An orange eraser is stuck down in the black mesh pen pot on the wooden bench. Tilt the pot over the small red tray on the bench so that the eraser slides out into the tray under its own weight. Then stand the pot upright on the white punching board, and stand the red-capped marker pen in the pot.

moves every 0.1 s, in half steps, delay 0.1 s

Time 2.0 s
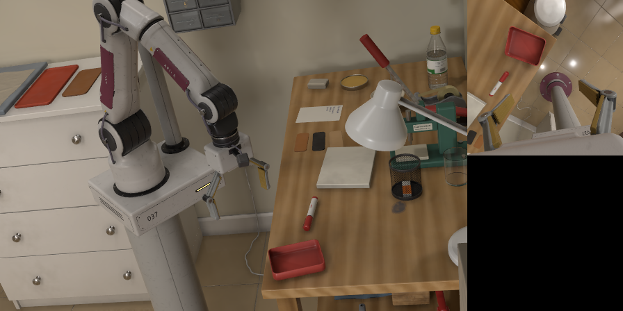C530 R459735593500600500420500440144

hold
R508498502498498498500
R522494505492494496500
R544492511486488490500
R566490516481480483500
R587492523477476479500
R603496527475470475500
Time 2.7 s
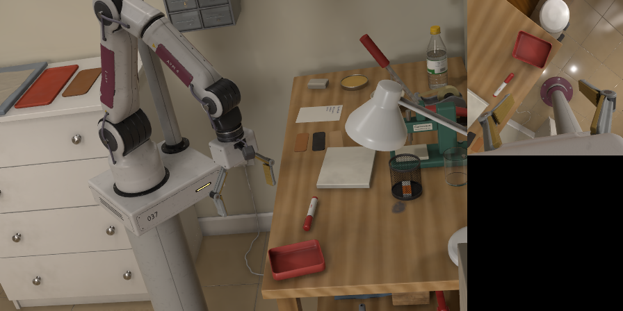C530 R464734594505600494423500436144

R617500534477468471500
R623506538479468467500
R629512544481468467500
R632518550481468465500
R632522556481466465500
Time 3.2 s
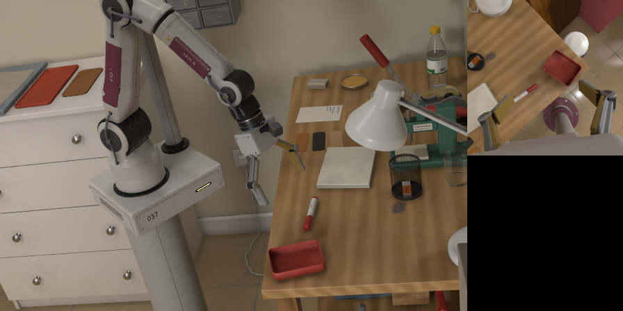C530 R488734601526595481439501421144

R630526562483466465493
R628530566485466465500
R626532570485468463487
R624534572485468461500
R620534574483468461482
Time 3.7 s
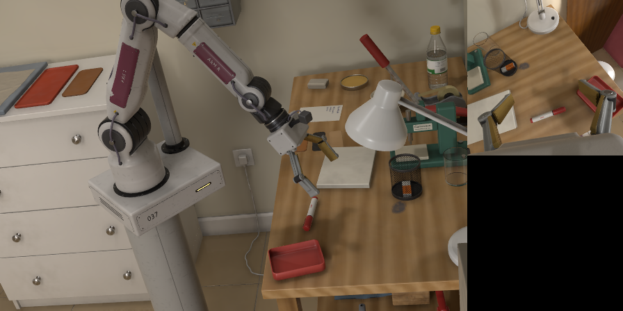C530 R518740614555581480462502407141

R616534574485468461500
R612534570485468461497
R604534561489468462500
R594536555493470464500
R573534540497474470500
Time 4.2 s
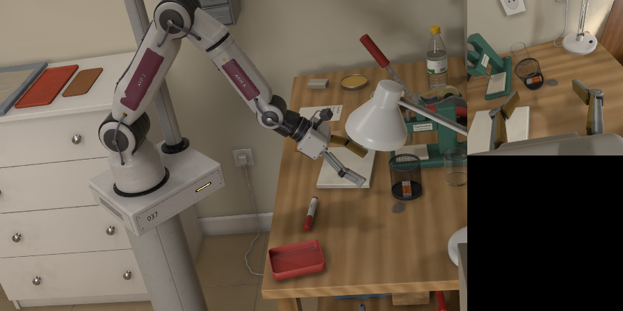C530 R539746628576564486482499402123

R553528528499480476500
R534520515501486484500
R520514507500490490500
hold
hold
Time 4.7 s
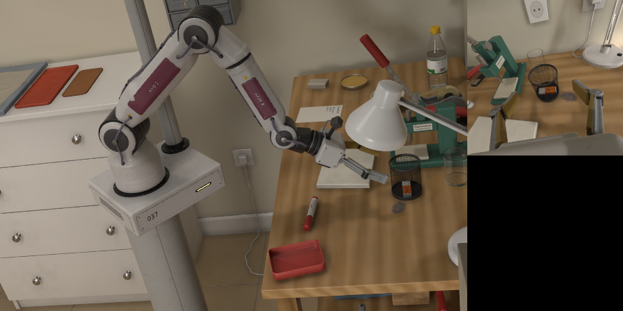C530 R551752634586550496496500400123

hold
R502502498
R512510498
R524520499
R540534497
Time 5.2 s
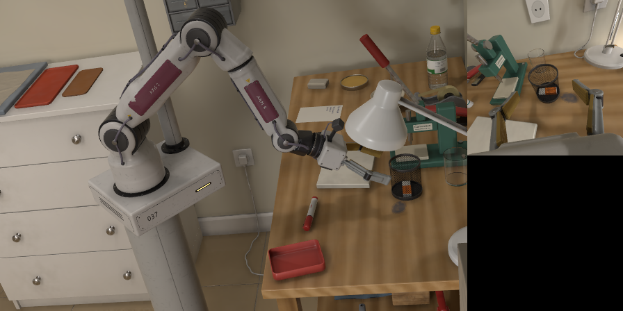C530 R552753634587550497497500400123

R552544498
R558546496
R554544498
R546534498
R536526499
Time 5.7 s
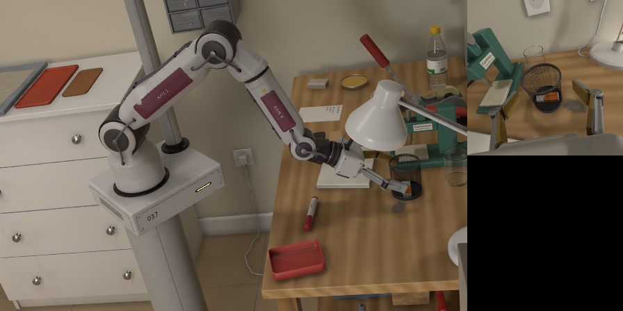C530 R562761633586550497497500400123

R522516501
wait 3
R500500500
hold
R500500500502500500460
R500500500502500500460
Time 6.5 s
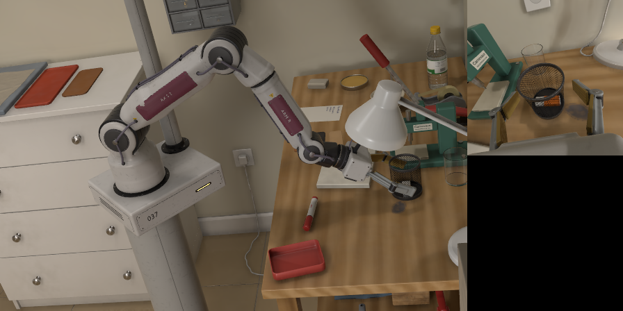C530 R566764633587550497497500400123

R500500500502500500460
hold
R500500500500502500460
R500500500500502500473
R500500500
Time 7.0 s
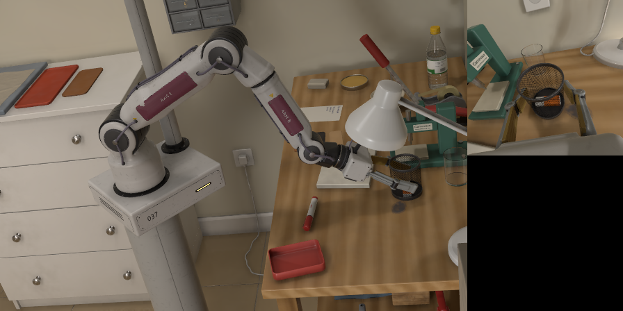C530 R566764633587550497496501400082

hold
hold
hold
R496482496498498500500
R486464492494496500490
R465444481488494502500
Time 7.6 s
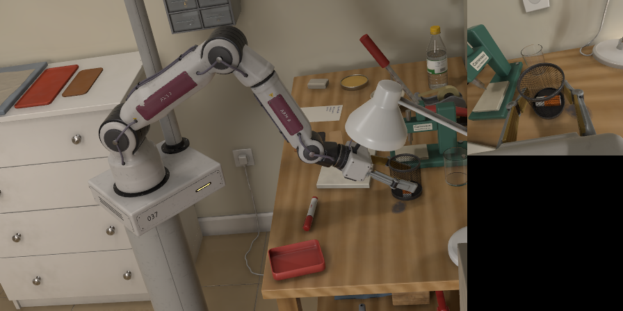C530 R565762632587550497497500400078

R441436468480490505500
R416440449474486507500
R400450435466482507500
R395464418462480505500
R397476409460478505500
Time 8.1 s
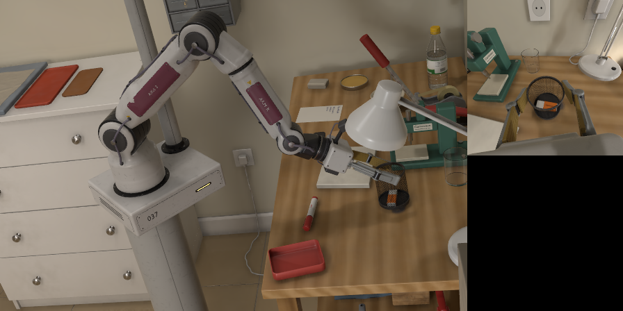C530 R549751622585552496507480402080

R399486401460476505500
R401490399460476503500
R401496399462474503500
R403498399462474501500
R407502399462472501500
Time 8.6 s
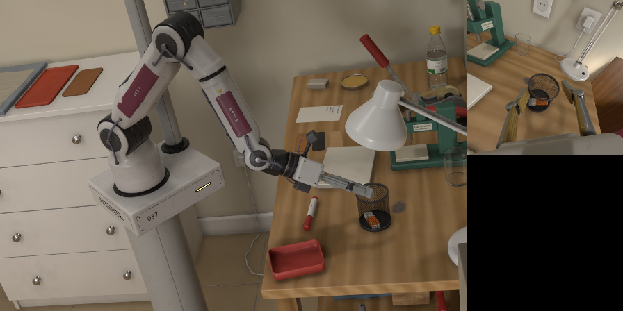C530 R530748603585553496523456413078

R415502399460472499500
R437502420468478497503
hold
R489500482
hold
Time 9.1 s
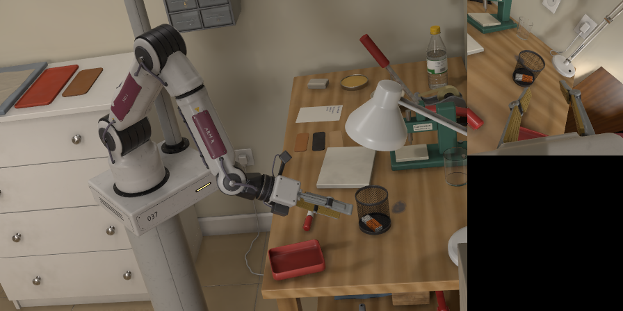C530 R516749587586551498535439429071

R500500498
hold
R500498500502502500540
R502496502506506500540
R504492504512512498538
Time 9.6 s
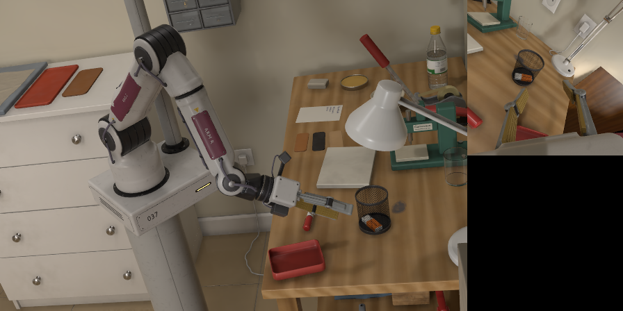C530 R516748587586551497534439428109

R508490508518520499500
R512488512522526497500
R515488521526532497500
R519488529530534497500
R521490537532536497500
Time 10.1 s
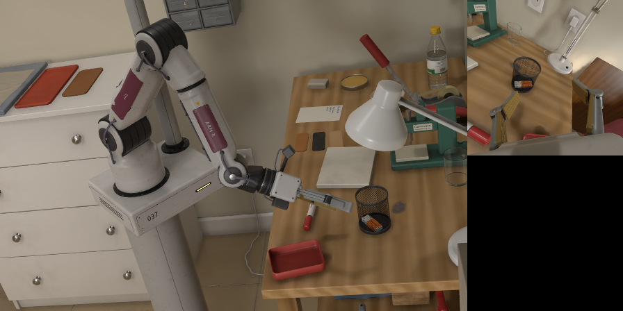C530 R518746590586550489518451415122

R521494543532536497500
R520498549532536497500
R516500551532534497500
R512504550532534497500
R508508548532536497500
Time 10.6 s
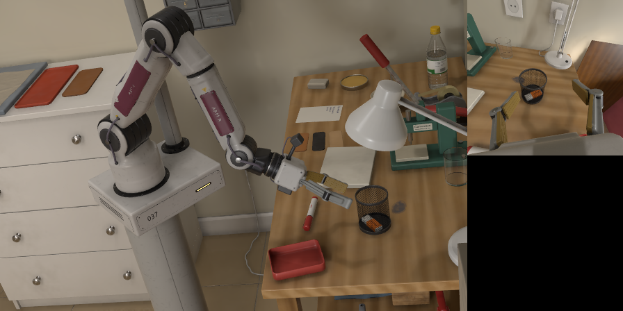C530 R522745600583552480494473404122

R506514546530536497500
R505518538530536497500
R505522530528532499500
R505522520524528499500
R508520512520522499500
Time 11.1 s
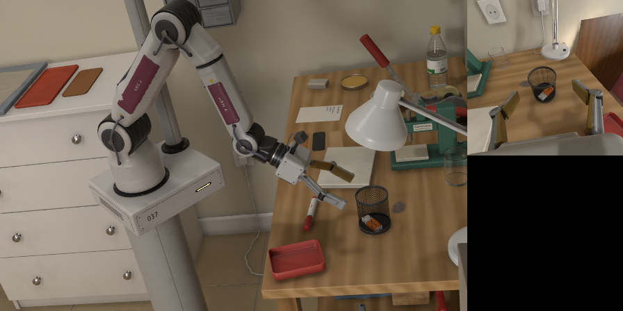C530 R524749607578556471469494405122

R506516506514514498500
R506512502508508500500
hold
hold
hold
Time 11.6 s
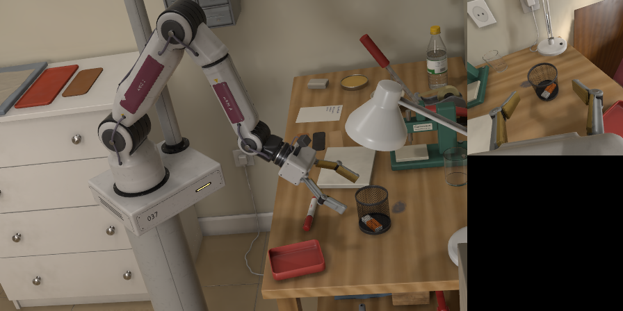C530 R525751608576557470463500407122

R510510496
R522520491
R539536485
R549546482
R553550480
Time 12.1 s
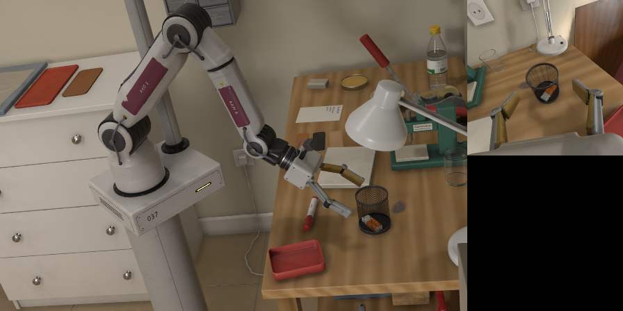C530 R530756606576558470463500407122

R551546482
R543538485
R532528487
R520518493
hold
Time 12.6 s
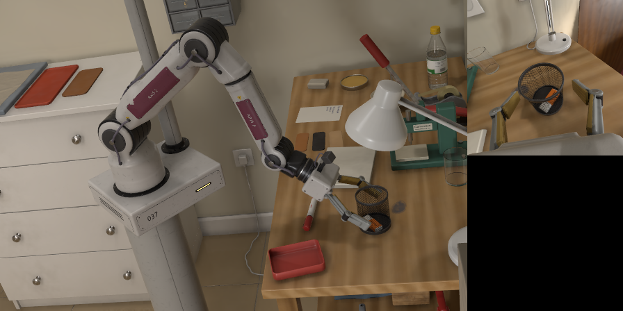C530 R538764603576557470463500407122

hold
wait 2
R500498500500502498460
R500498500500502498460
R500500500500500500460
hold
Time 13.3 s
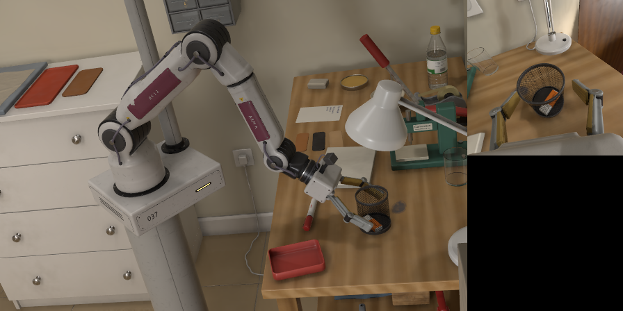C530 R539764603576557469462500407122

R500500500500500500460
R500500500500500500474
hold
hold
hold
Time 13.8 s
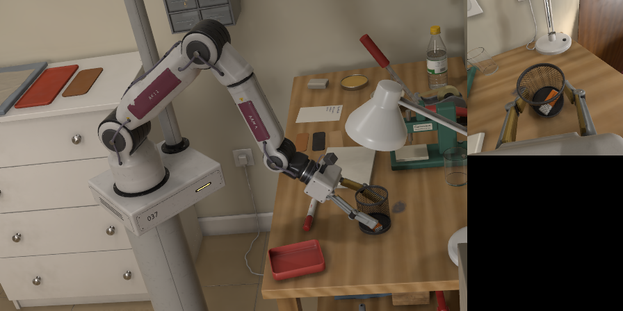C530 R539764603576557469463500407077

hold
hold
R500482498502502500492
R498464496506504502500
R492442492514510504500
R484436487522516507500
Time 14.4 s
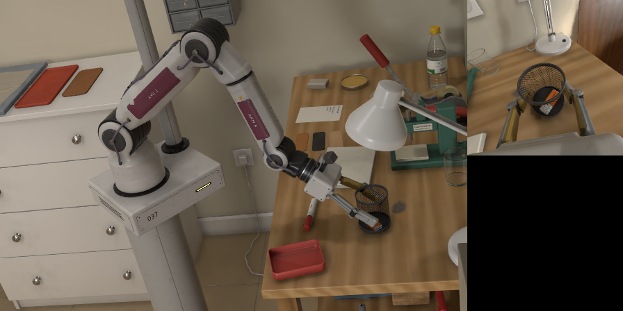C530 R538761602575558469461501408077

R479440481530522509500
R473452479534528509500
R471468477534530507500
R469480477534532505500
R469488477532534503500
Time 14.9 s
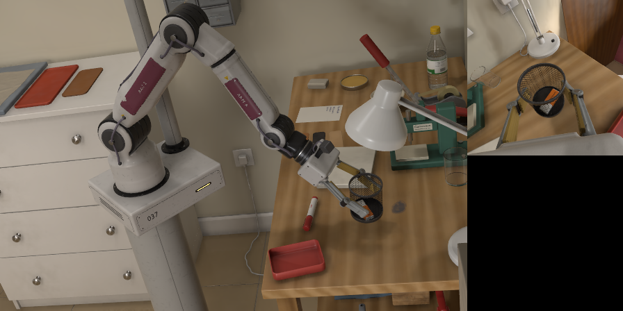C530 R534751599568568471448516416077

R469492475532536501500
R469494477530536501500
R467498475530538501500
R467500475530538499500
R467502475528538497500
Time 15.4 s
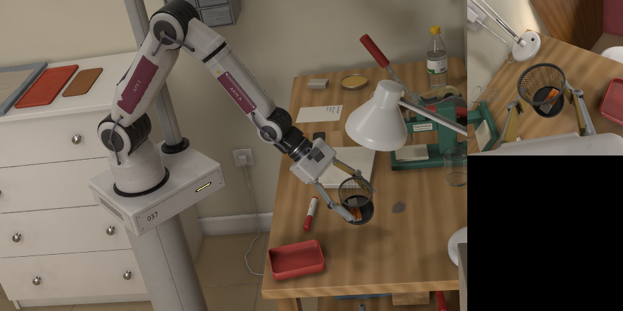C530 R528749594559575471429532438077

R467504477528538495500
R467504477526540495500
R469504477526540493500
R469504477524540493500
R471506477524540491500
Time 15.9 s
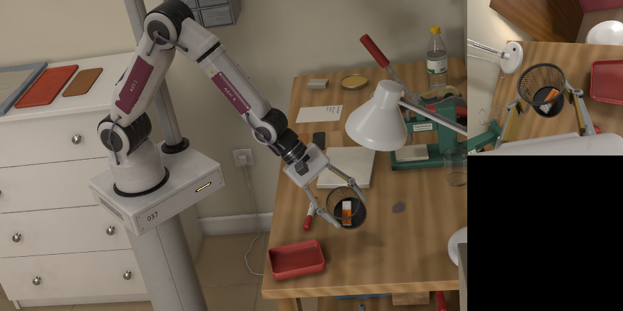C530 R520750589553579471416546471077

R469506477524540491500
R471508477522540489500
R471506479522540489500
R471508479522540487500
R471508479522540487500
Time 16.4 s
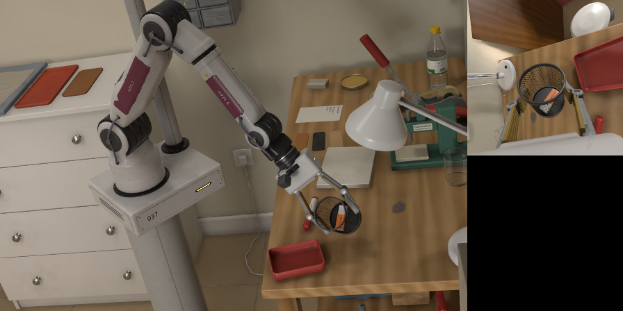C530 R514752584550581469416554505077

R471508479520540487500
R475506481518538487500
R477506483514532488500
R482506487512524490500
R488504492508514494500
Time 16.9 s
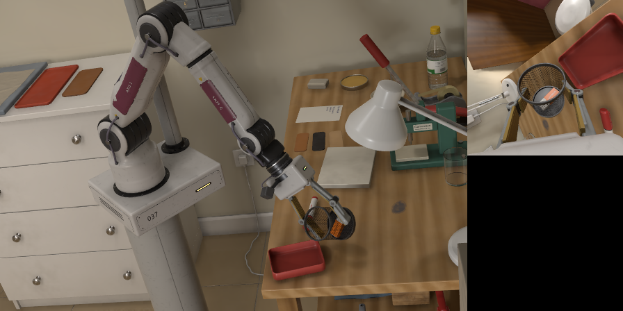C530 R509753580550580467427559534077

hold
hold
hold
hold
R500498500502506496500
R498498500504512492500
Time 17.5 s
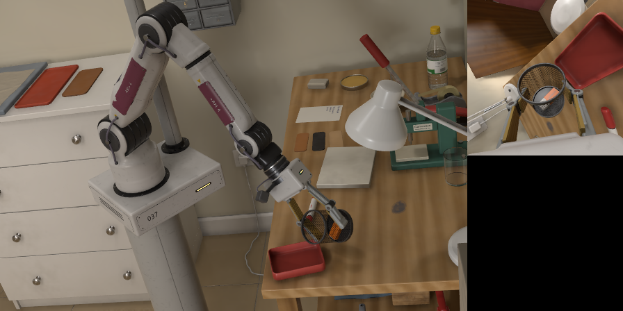C530 R508754580550580467429560538077

R496500500508520486500
R494500498511526482500
R494500498513530476500
R494500496515532472500
R492500498515534468500
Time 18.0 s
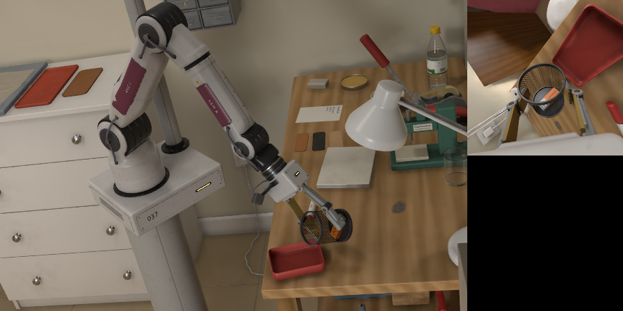C530 R507754579553577463444564553077

R492502496513534468500
R490504498511532466500
R490508496509530464500
R490514496509528462500
R492518496507524460500
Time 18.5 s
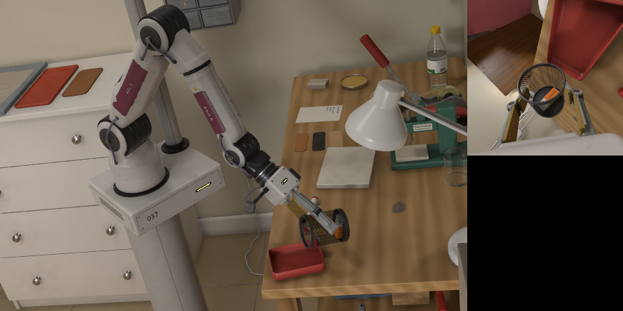C530 R505755579561566456475568568077

R492518498507522462500
R492516498505518464500
R492510498503516468500
R490508498503512472500
R490504498501510474500
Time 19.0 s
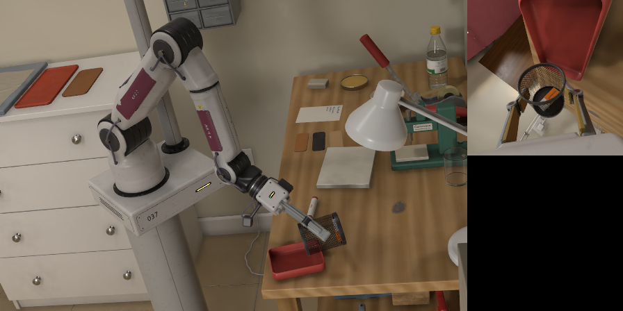C530 R503758578570551449503568573077

R490502496501510476500
R490500496501510476500
R490500496501508476500
R488500498501508476500
R488502498501506476500
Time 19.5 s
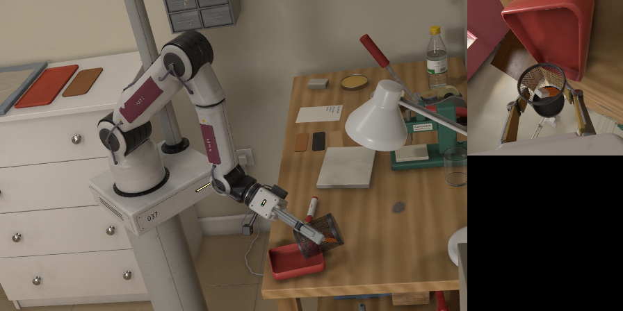C530 R501758577574539445520566573077

R490500498501506478500
R492500498499506480500
R494500500498504486500
hold
hold
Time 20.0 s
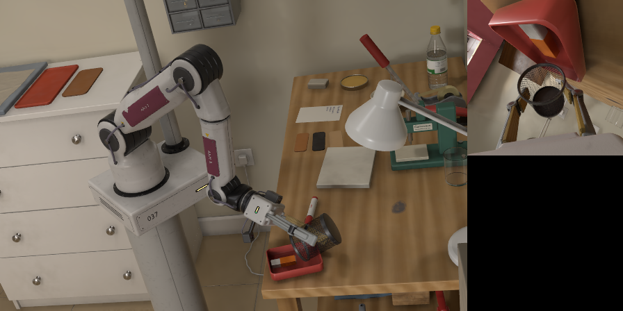C530 R499758577576529442531562572077

hold
hold
R500486502496498504500
R502474506492494510500
R504464512483490515500
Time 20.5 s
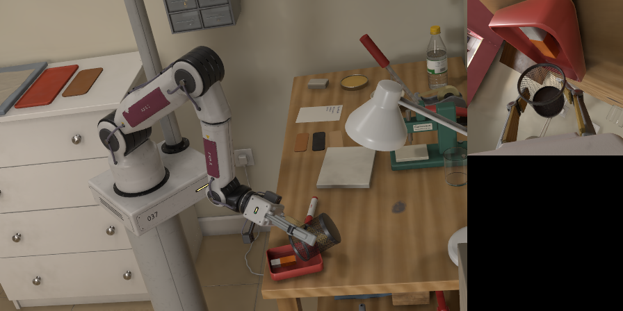C530 R499757577577528442530564571077

R507462520479486521500
R511464528473482527500
R513468536471480529500
R515476543469480531500
R516480547467480531500
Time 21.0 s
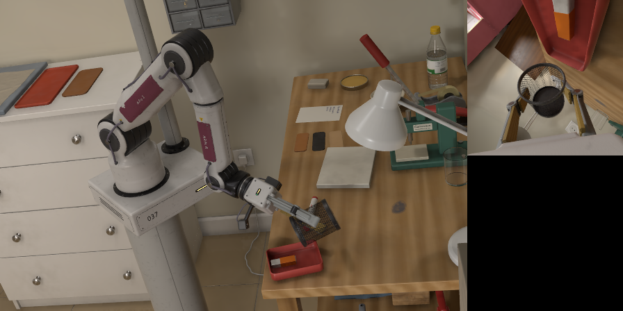C530 R501750583578532446509580560077

R518486553467480531500
R518488559469480531500
R520492565469478531500
R522492569469478531500
R524494573469478533500
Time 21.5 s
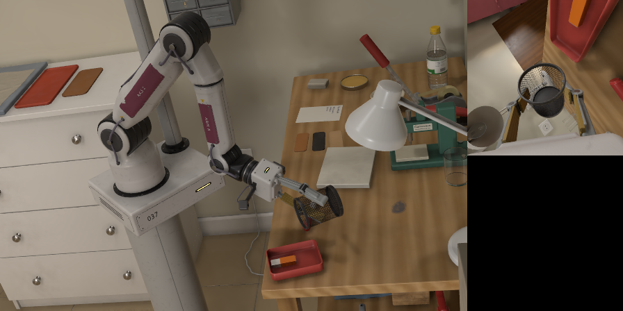C530 R505748594577537449484590542077

R526494575467480531500
R525496577467480531500
R525496577467480531500
R525498579469480533500
R527498581469480533500
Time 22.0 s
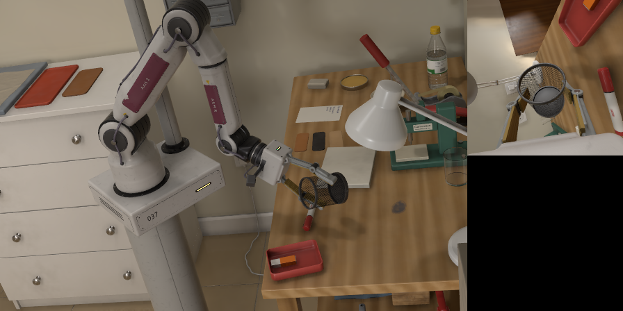C530 R511747611575544451457589513077

R527498583469478531500
R527498583469478531500
R527498583469478531500
R529498585469480531500
R527500585469480531500
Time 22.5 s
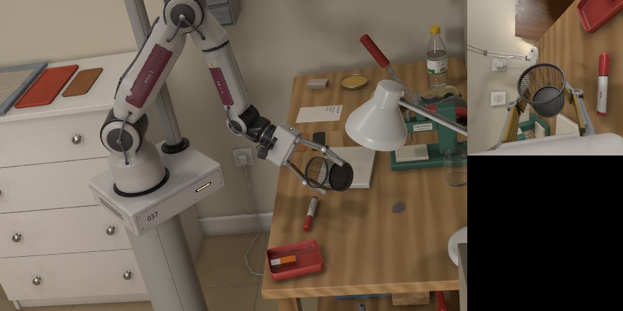C530 R517746628572550451437577486077

R527500585469480531500
R527502583469478533500
R527502583469478533500
R527502581469478531500
R525502581469480529500
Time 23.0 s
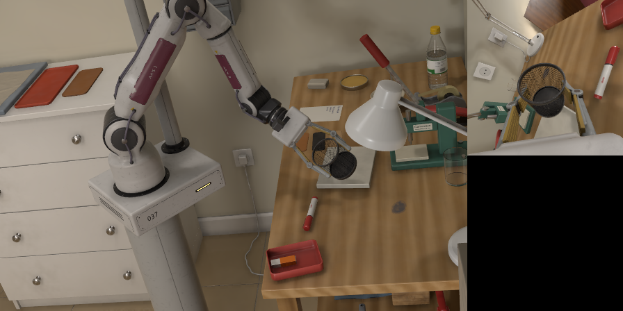C530 R522747645567554449426554461077

R525504579469480529500
R525506577469480529500
R525508577469480531500
R525512577469480531500
R524518573469480531500
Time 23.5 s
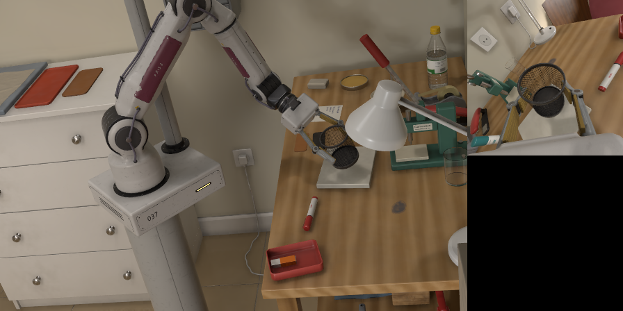C530 R528748662562557446424527441077

R522530567471480529500
R516544553475482525500
R513554540479486519500
R507554524488490514500
R504544514492494508500
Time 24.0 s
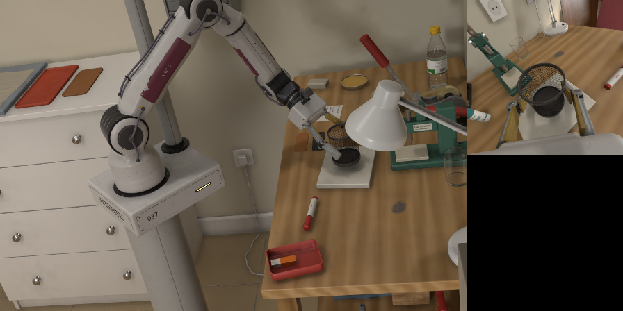C530 R531757672558557443429502430077

R502526504
hold
hold
hold
R500500500500500500531
hold
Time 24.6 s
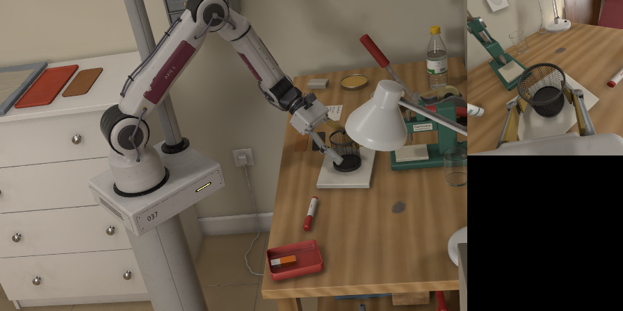C530 R531760673558557442430500429077

hold
hold
hold
hold
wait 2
R496482506
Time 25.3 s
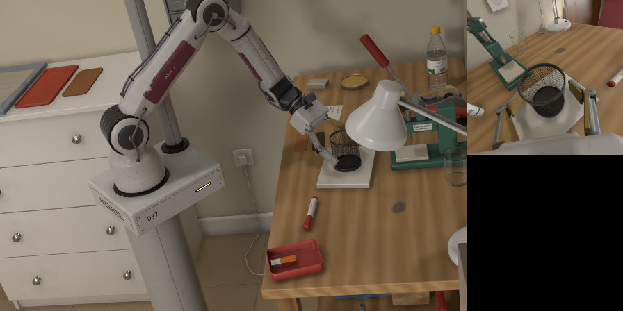C530 R531760673558557442430500429108

R492460510
R485428518502500498500
R479408523504502498500
R477392525512502496500
R483392521520502495500
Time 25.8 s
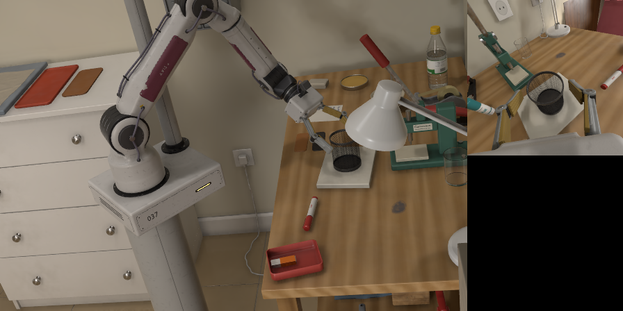C530 R528746677559558444429503429108

R506414506530502489500
R534444487539500483492
R555468470543500481500
R561482458545500481474
R558488450547502484500
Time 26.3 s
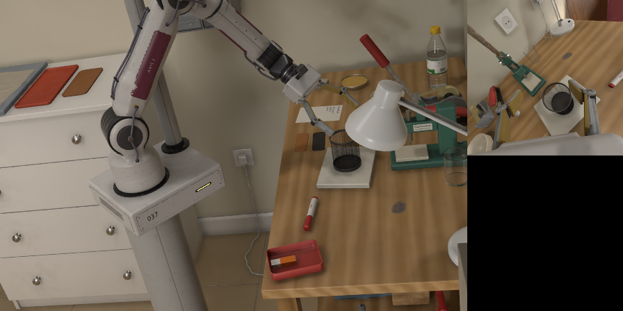C530 R535734674565564459431528434101

R550494444548502488463
R538498435548502492500
R524502429548504496488
R507508420548506502500
R491512418548508508500
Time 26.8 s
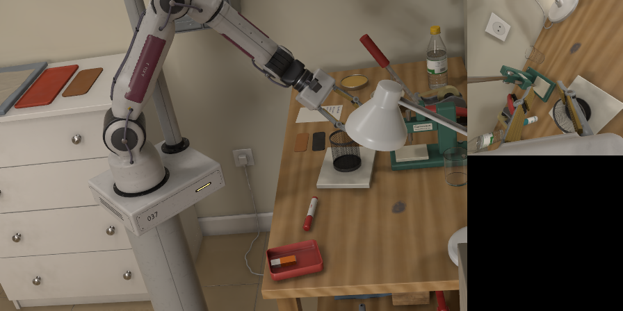C530 R542734661568571481431553450056

R475518417544508513500
R465520423538510515500
R452524424535512519500
R441528422533514523500
R429536418533518529500
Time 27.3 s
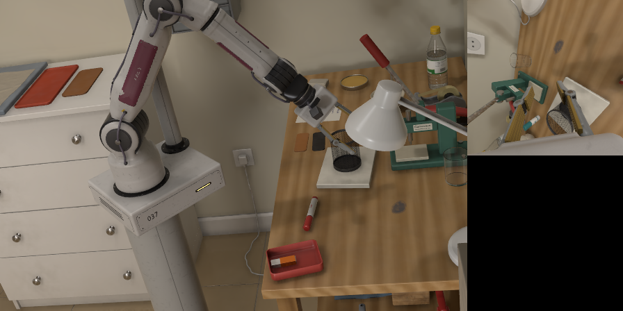C530 R536737646561579497424557469056

R419540415531520533500
R413542419529522535500
R410540423527524537500
R410540427523524537500
R412540429521526539500
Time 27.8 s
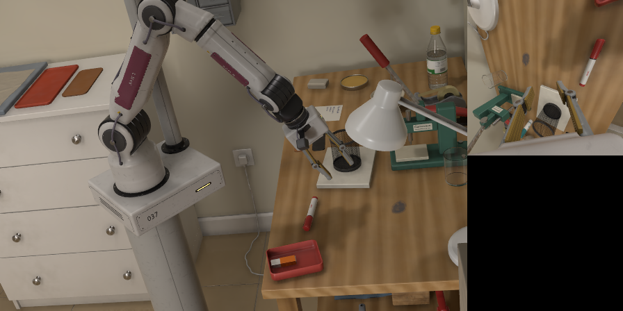C530 R517746628539592509408539495056

R414544433517526539500
R418544435515528539500
R424546441513528538500
R434548446511528536500
R447546456509524532500
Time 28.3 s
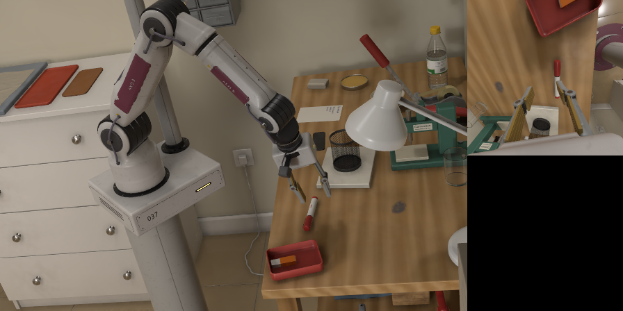C530 R501755615516598515402513517056

R463540469505518524500
R479530481503512516500
R488518490502508510500
R494510494500504506500
hold
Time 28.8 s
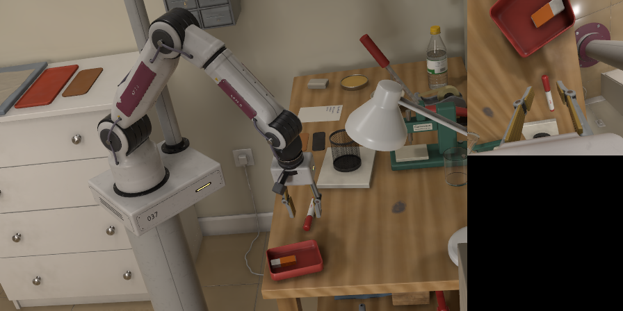C530 R495761610505598517404500527056

hold
hold
R500514502
R500530502
R500544504
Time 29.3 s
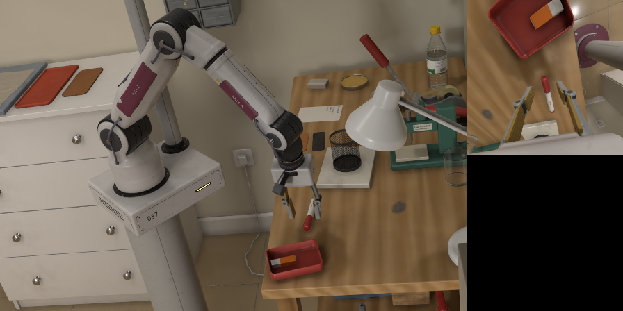C530 R495763610505598517404500527056

R500548504
R500544504
R498534502
R500520500
hold
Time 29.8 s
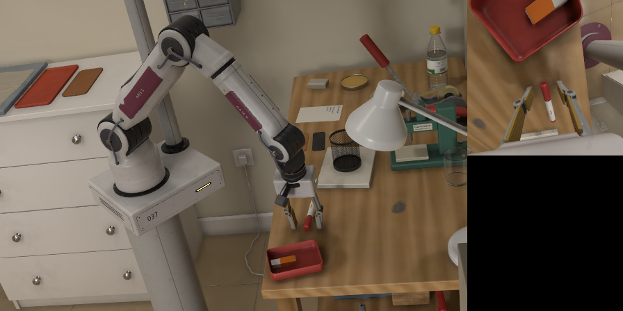C530 R495771611504598517404500527056

R500502500
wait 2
R500502500500500500490
R500504500500500500490
R500504500500500500490
R500504500500500500490
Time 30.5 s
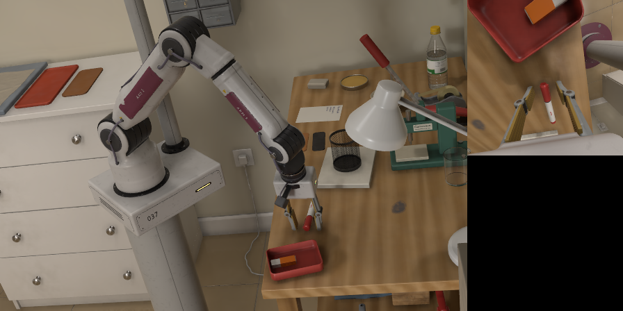C530 R495771611505598517404500527046

R500504500500500500490
R500504500500500500490
R500504500500500500490
R500504500500500500463
hold
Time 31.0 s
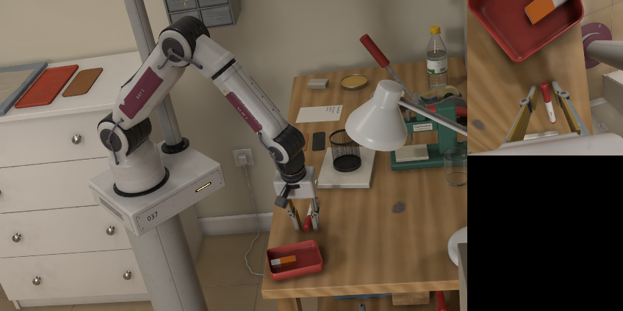C530 R495771611505599517404500527022

hold
hold
R500484500500496498500
R500466500498494494500
R504446500494486488500
R504440502491478482500
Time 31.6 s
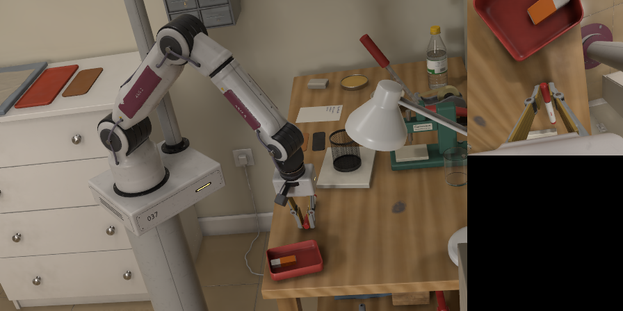C530 R495767611507599516403503524019

R508442502487470478500
R510448506485466473500
R522452513483466471500
R533452521481466471500
R545450532479466471500
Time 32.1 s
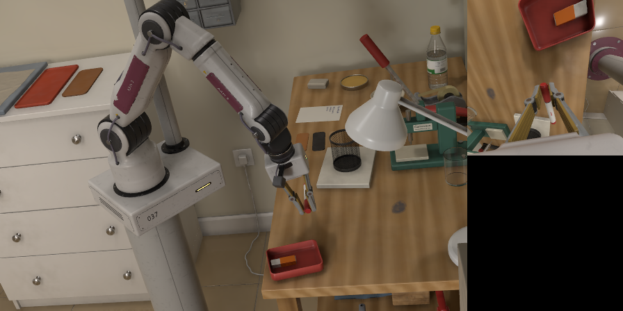C530 R498756613522597508403523500019

R553448538479466471500
R555446544477466471500
R556444548477466471500
R556442552477468473500
R558440554475468473500
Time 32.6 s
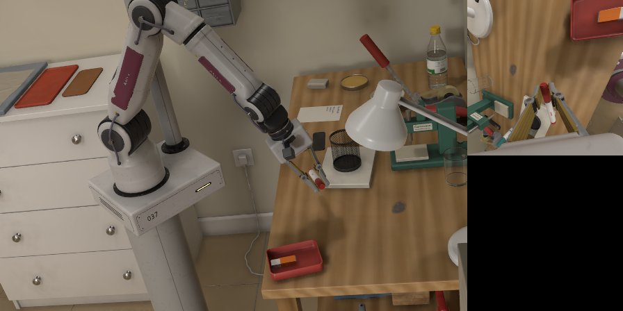C530 R510745621541591500412539472019

R556436558475468473500
R554432560473468473500
R550430564471470473500
R546426568469472475500
R540428569469472475500
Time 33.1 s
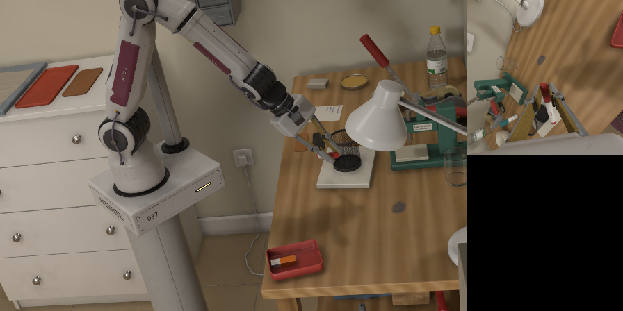C530 R521731634558581493430545445019

R536430569467472479500
R532436565465474479500
R526442563463476481500
R522452561461478483500
R518460559458480485500
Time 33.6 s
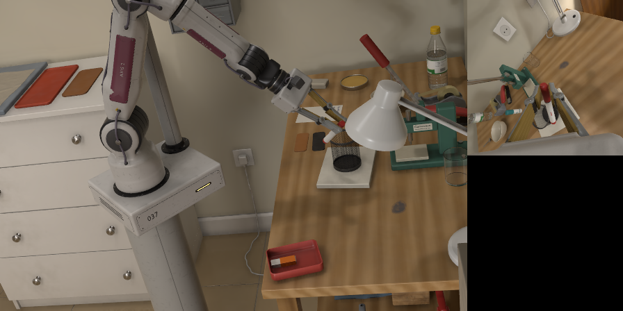C530 R527720646570570486446538425019

R516468557456482485500
R516474557456482485500
R518482559456482485500
R520488561459482483500
R524494565461482481500
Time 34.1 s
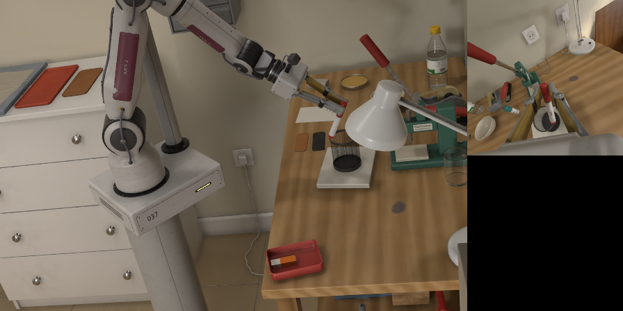C530 R531714659580555475462515409019

R524498567467480481500
R522500565473482481500
R518502555480484485500
R513502536488490490500
hold
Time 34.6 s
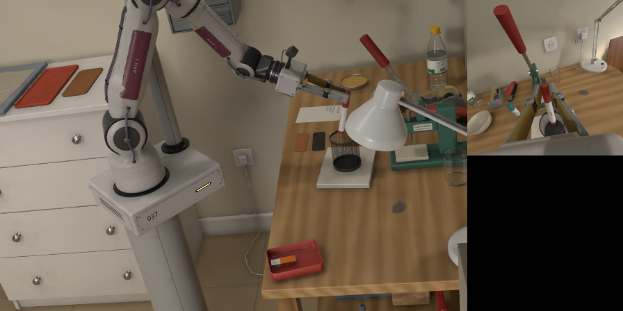C530 R535714671588540476473500404019

R502500506500498498500
hold
hold
hold
R500514498
R502532498
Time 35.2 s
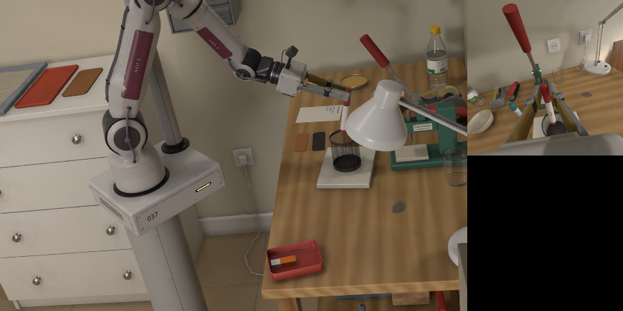C530 R535714672589539476474500403019

R502556498
R500574498498500500500
R500590500
R500598500
R500592500
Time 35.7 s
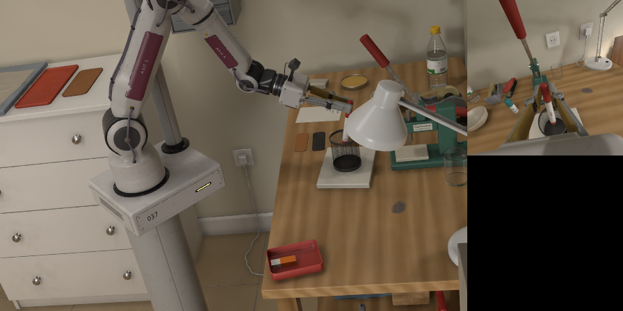C530 R535727672589539476474500403019

R500578500
R498558500
R498540500
R500522500
R500510500
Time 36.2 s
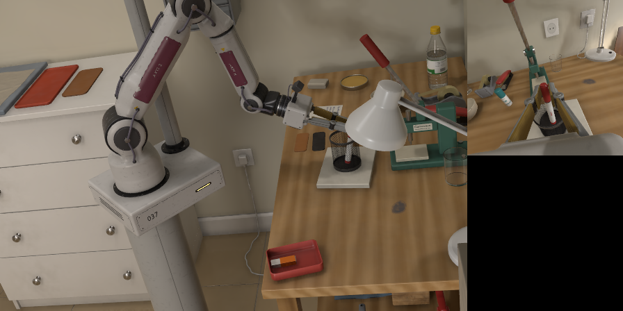C530 R535741672589539476474500403019

hold
hold
R500506500502500500521
hold
hold
R500502500500500500500
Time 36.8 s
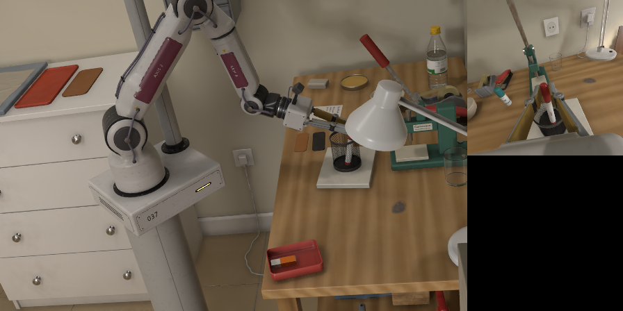C530 R535741672589539476474500403032

hold
hold
R494492502
R484478505
R466456511
R447432516
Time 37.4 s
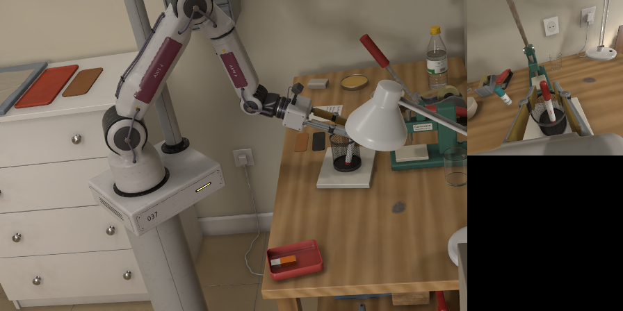C530 R534740672589539476474500403040

R435414518
R431404518
R436412514
R448428510
R464452507
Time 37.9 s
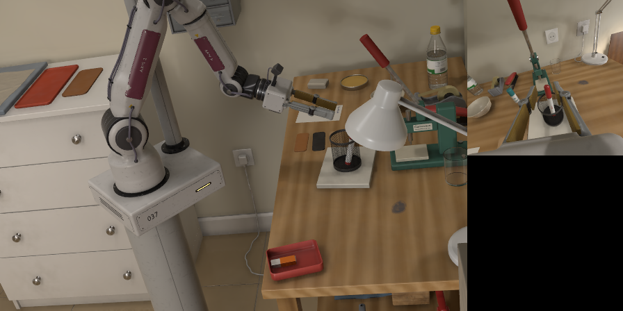C530 R521722676589539477475500403040

R482472503
hold
hold
hold
hold
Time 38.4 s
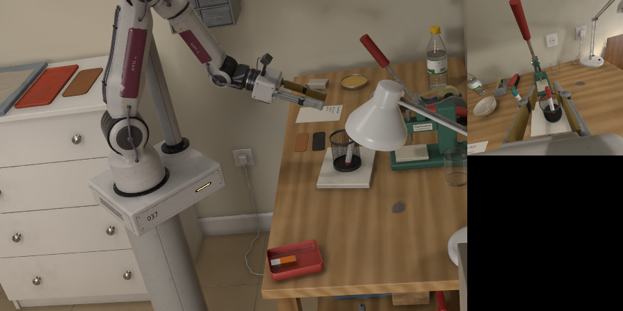C530 R517717676589539476474500403040

hold
hold
hold
hold
hold
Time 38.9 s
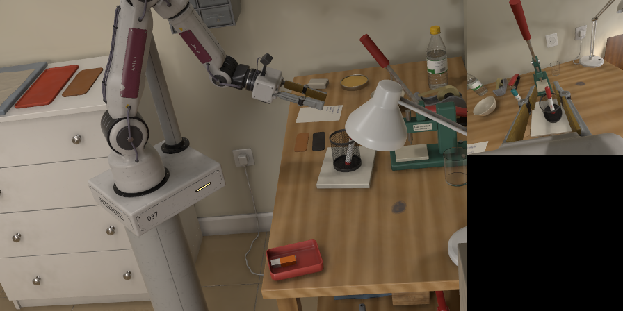C530 R518717676589539476474500403040

hold
hold
hold
hold
hold
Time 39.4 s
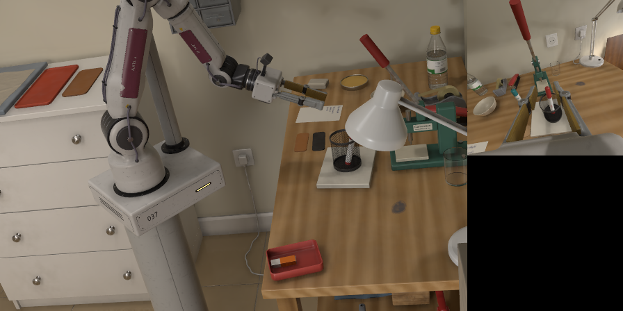C530 R518717676589539476474500403040

done
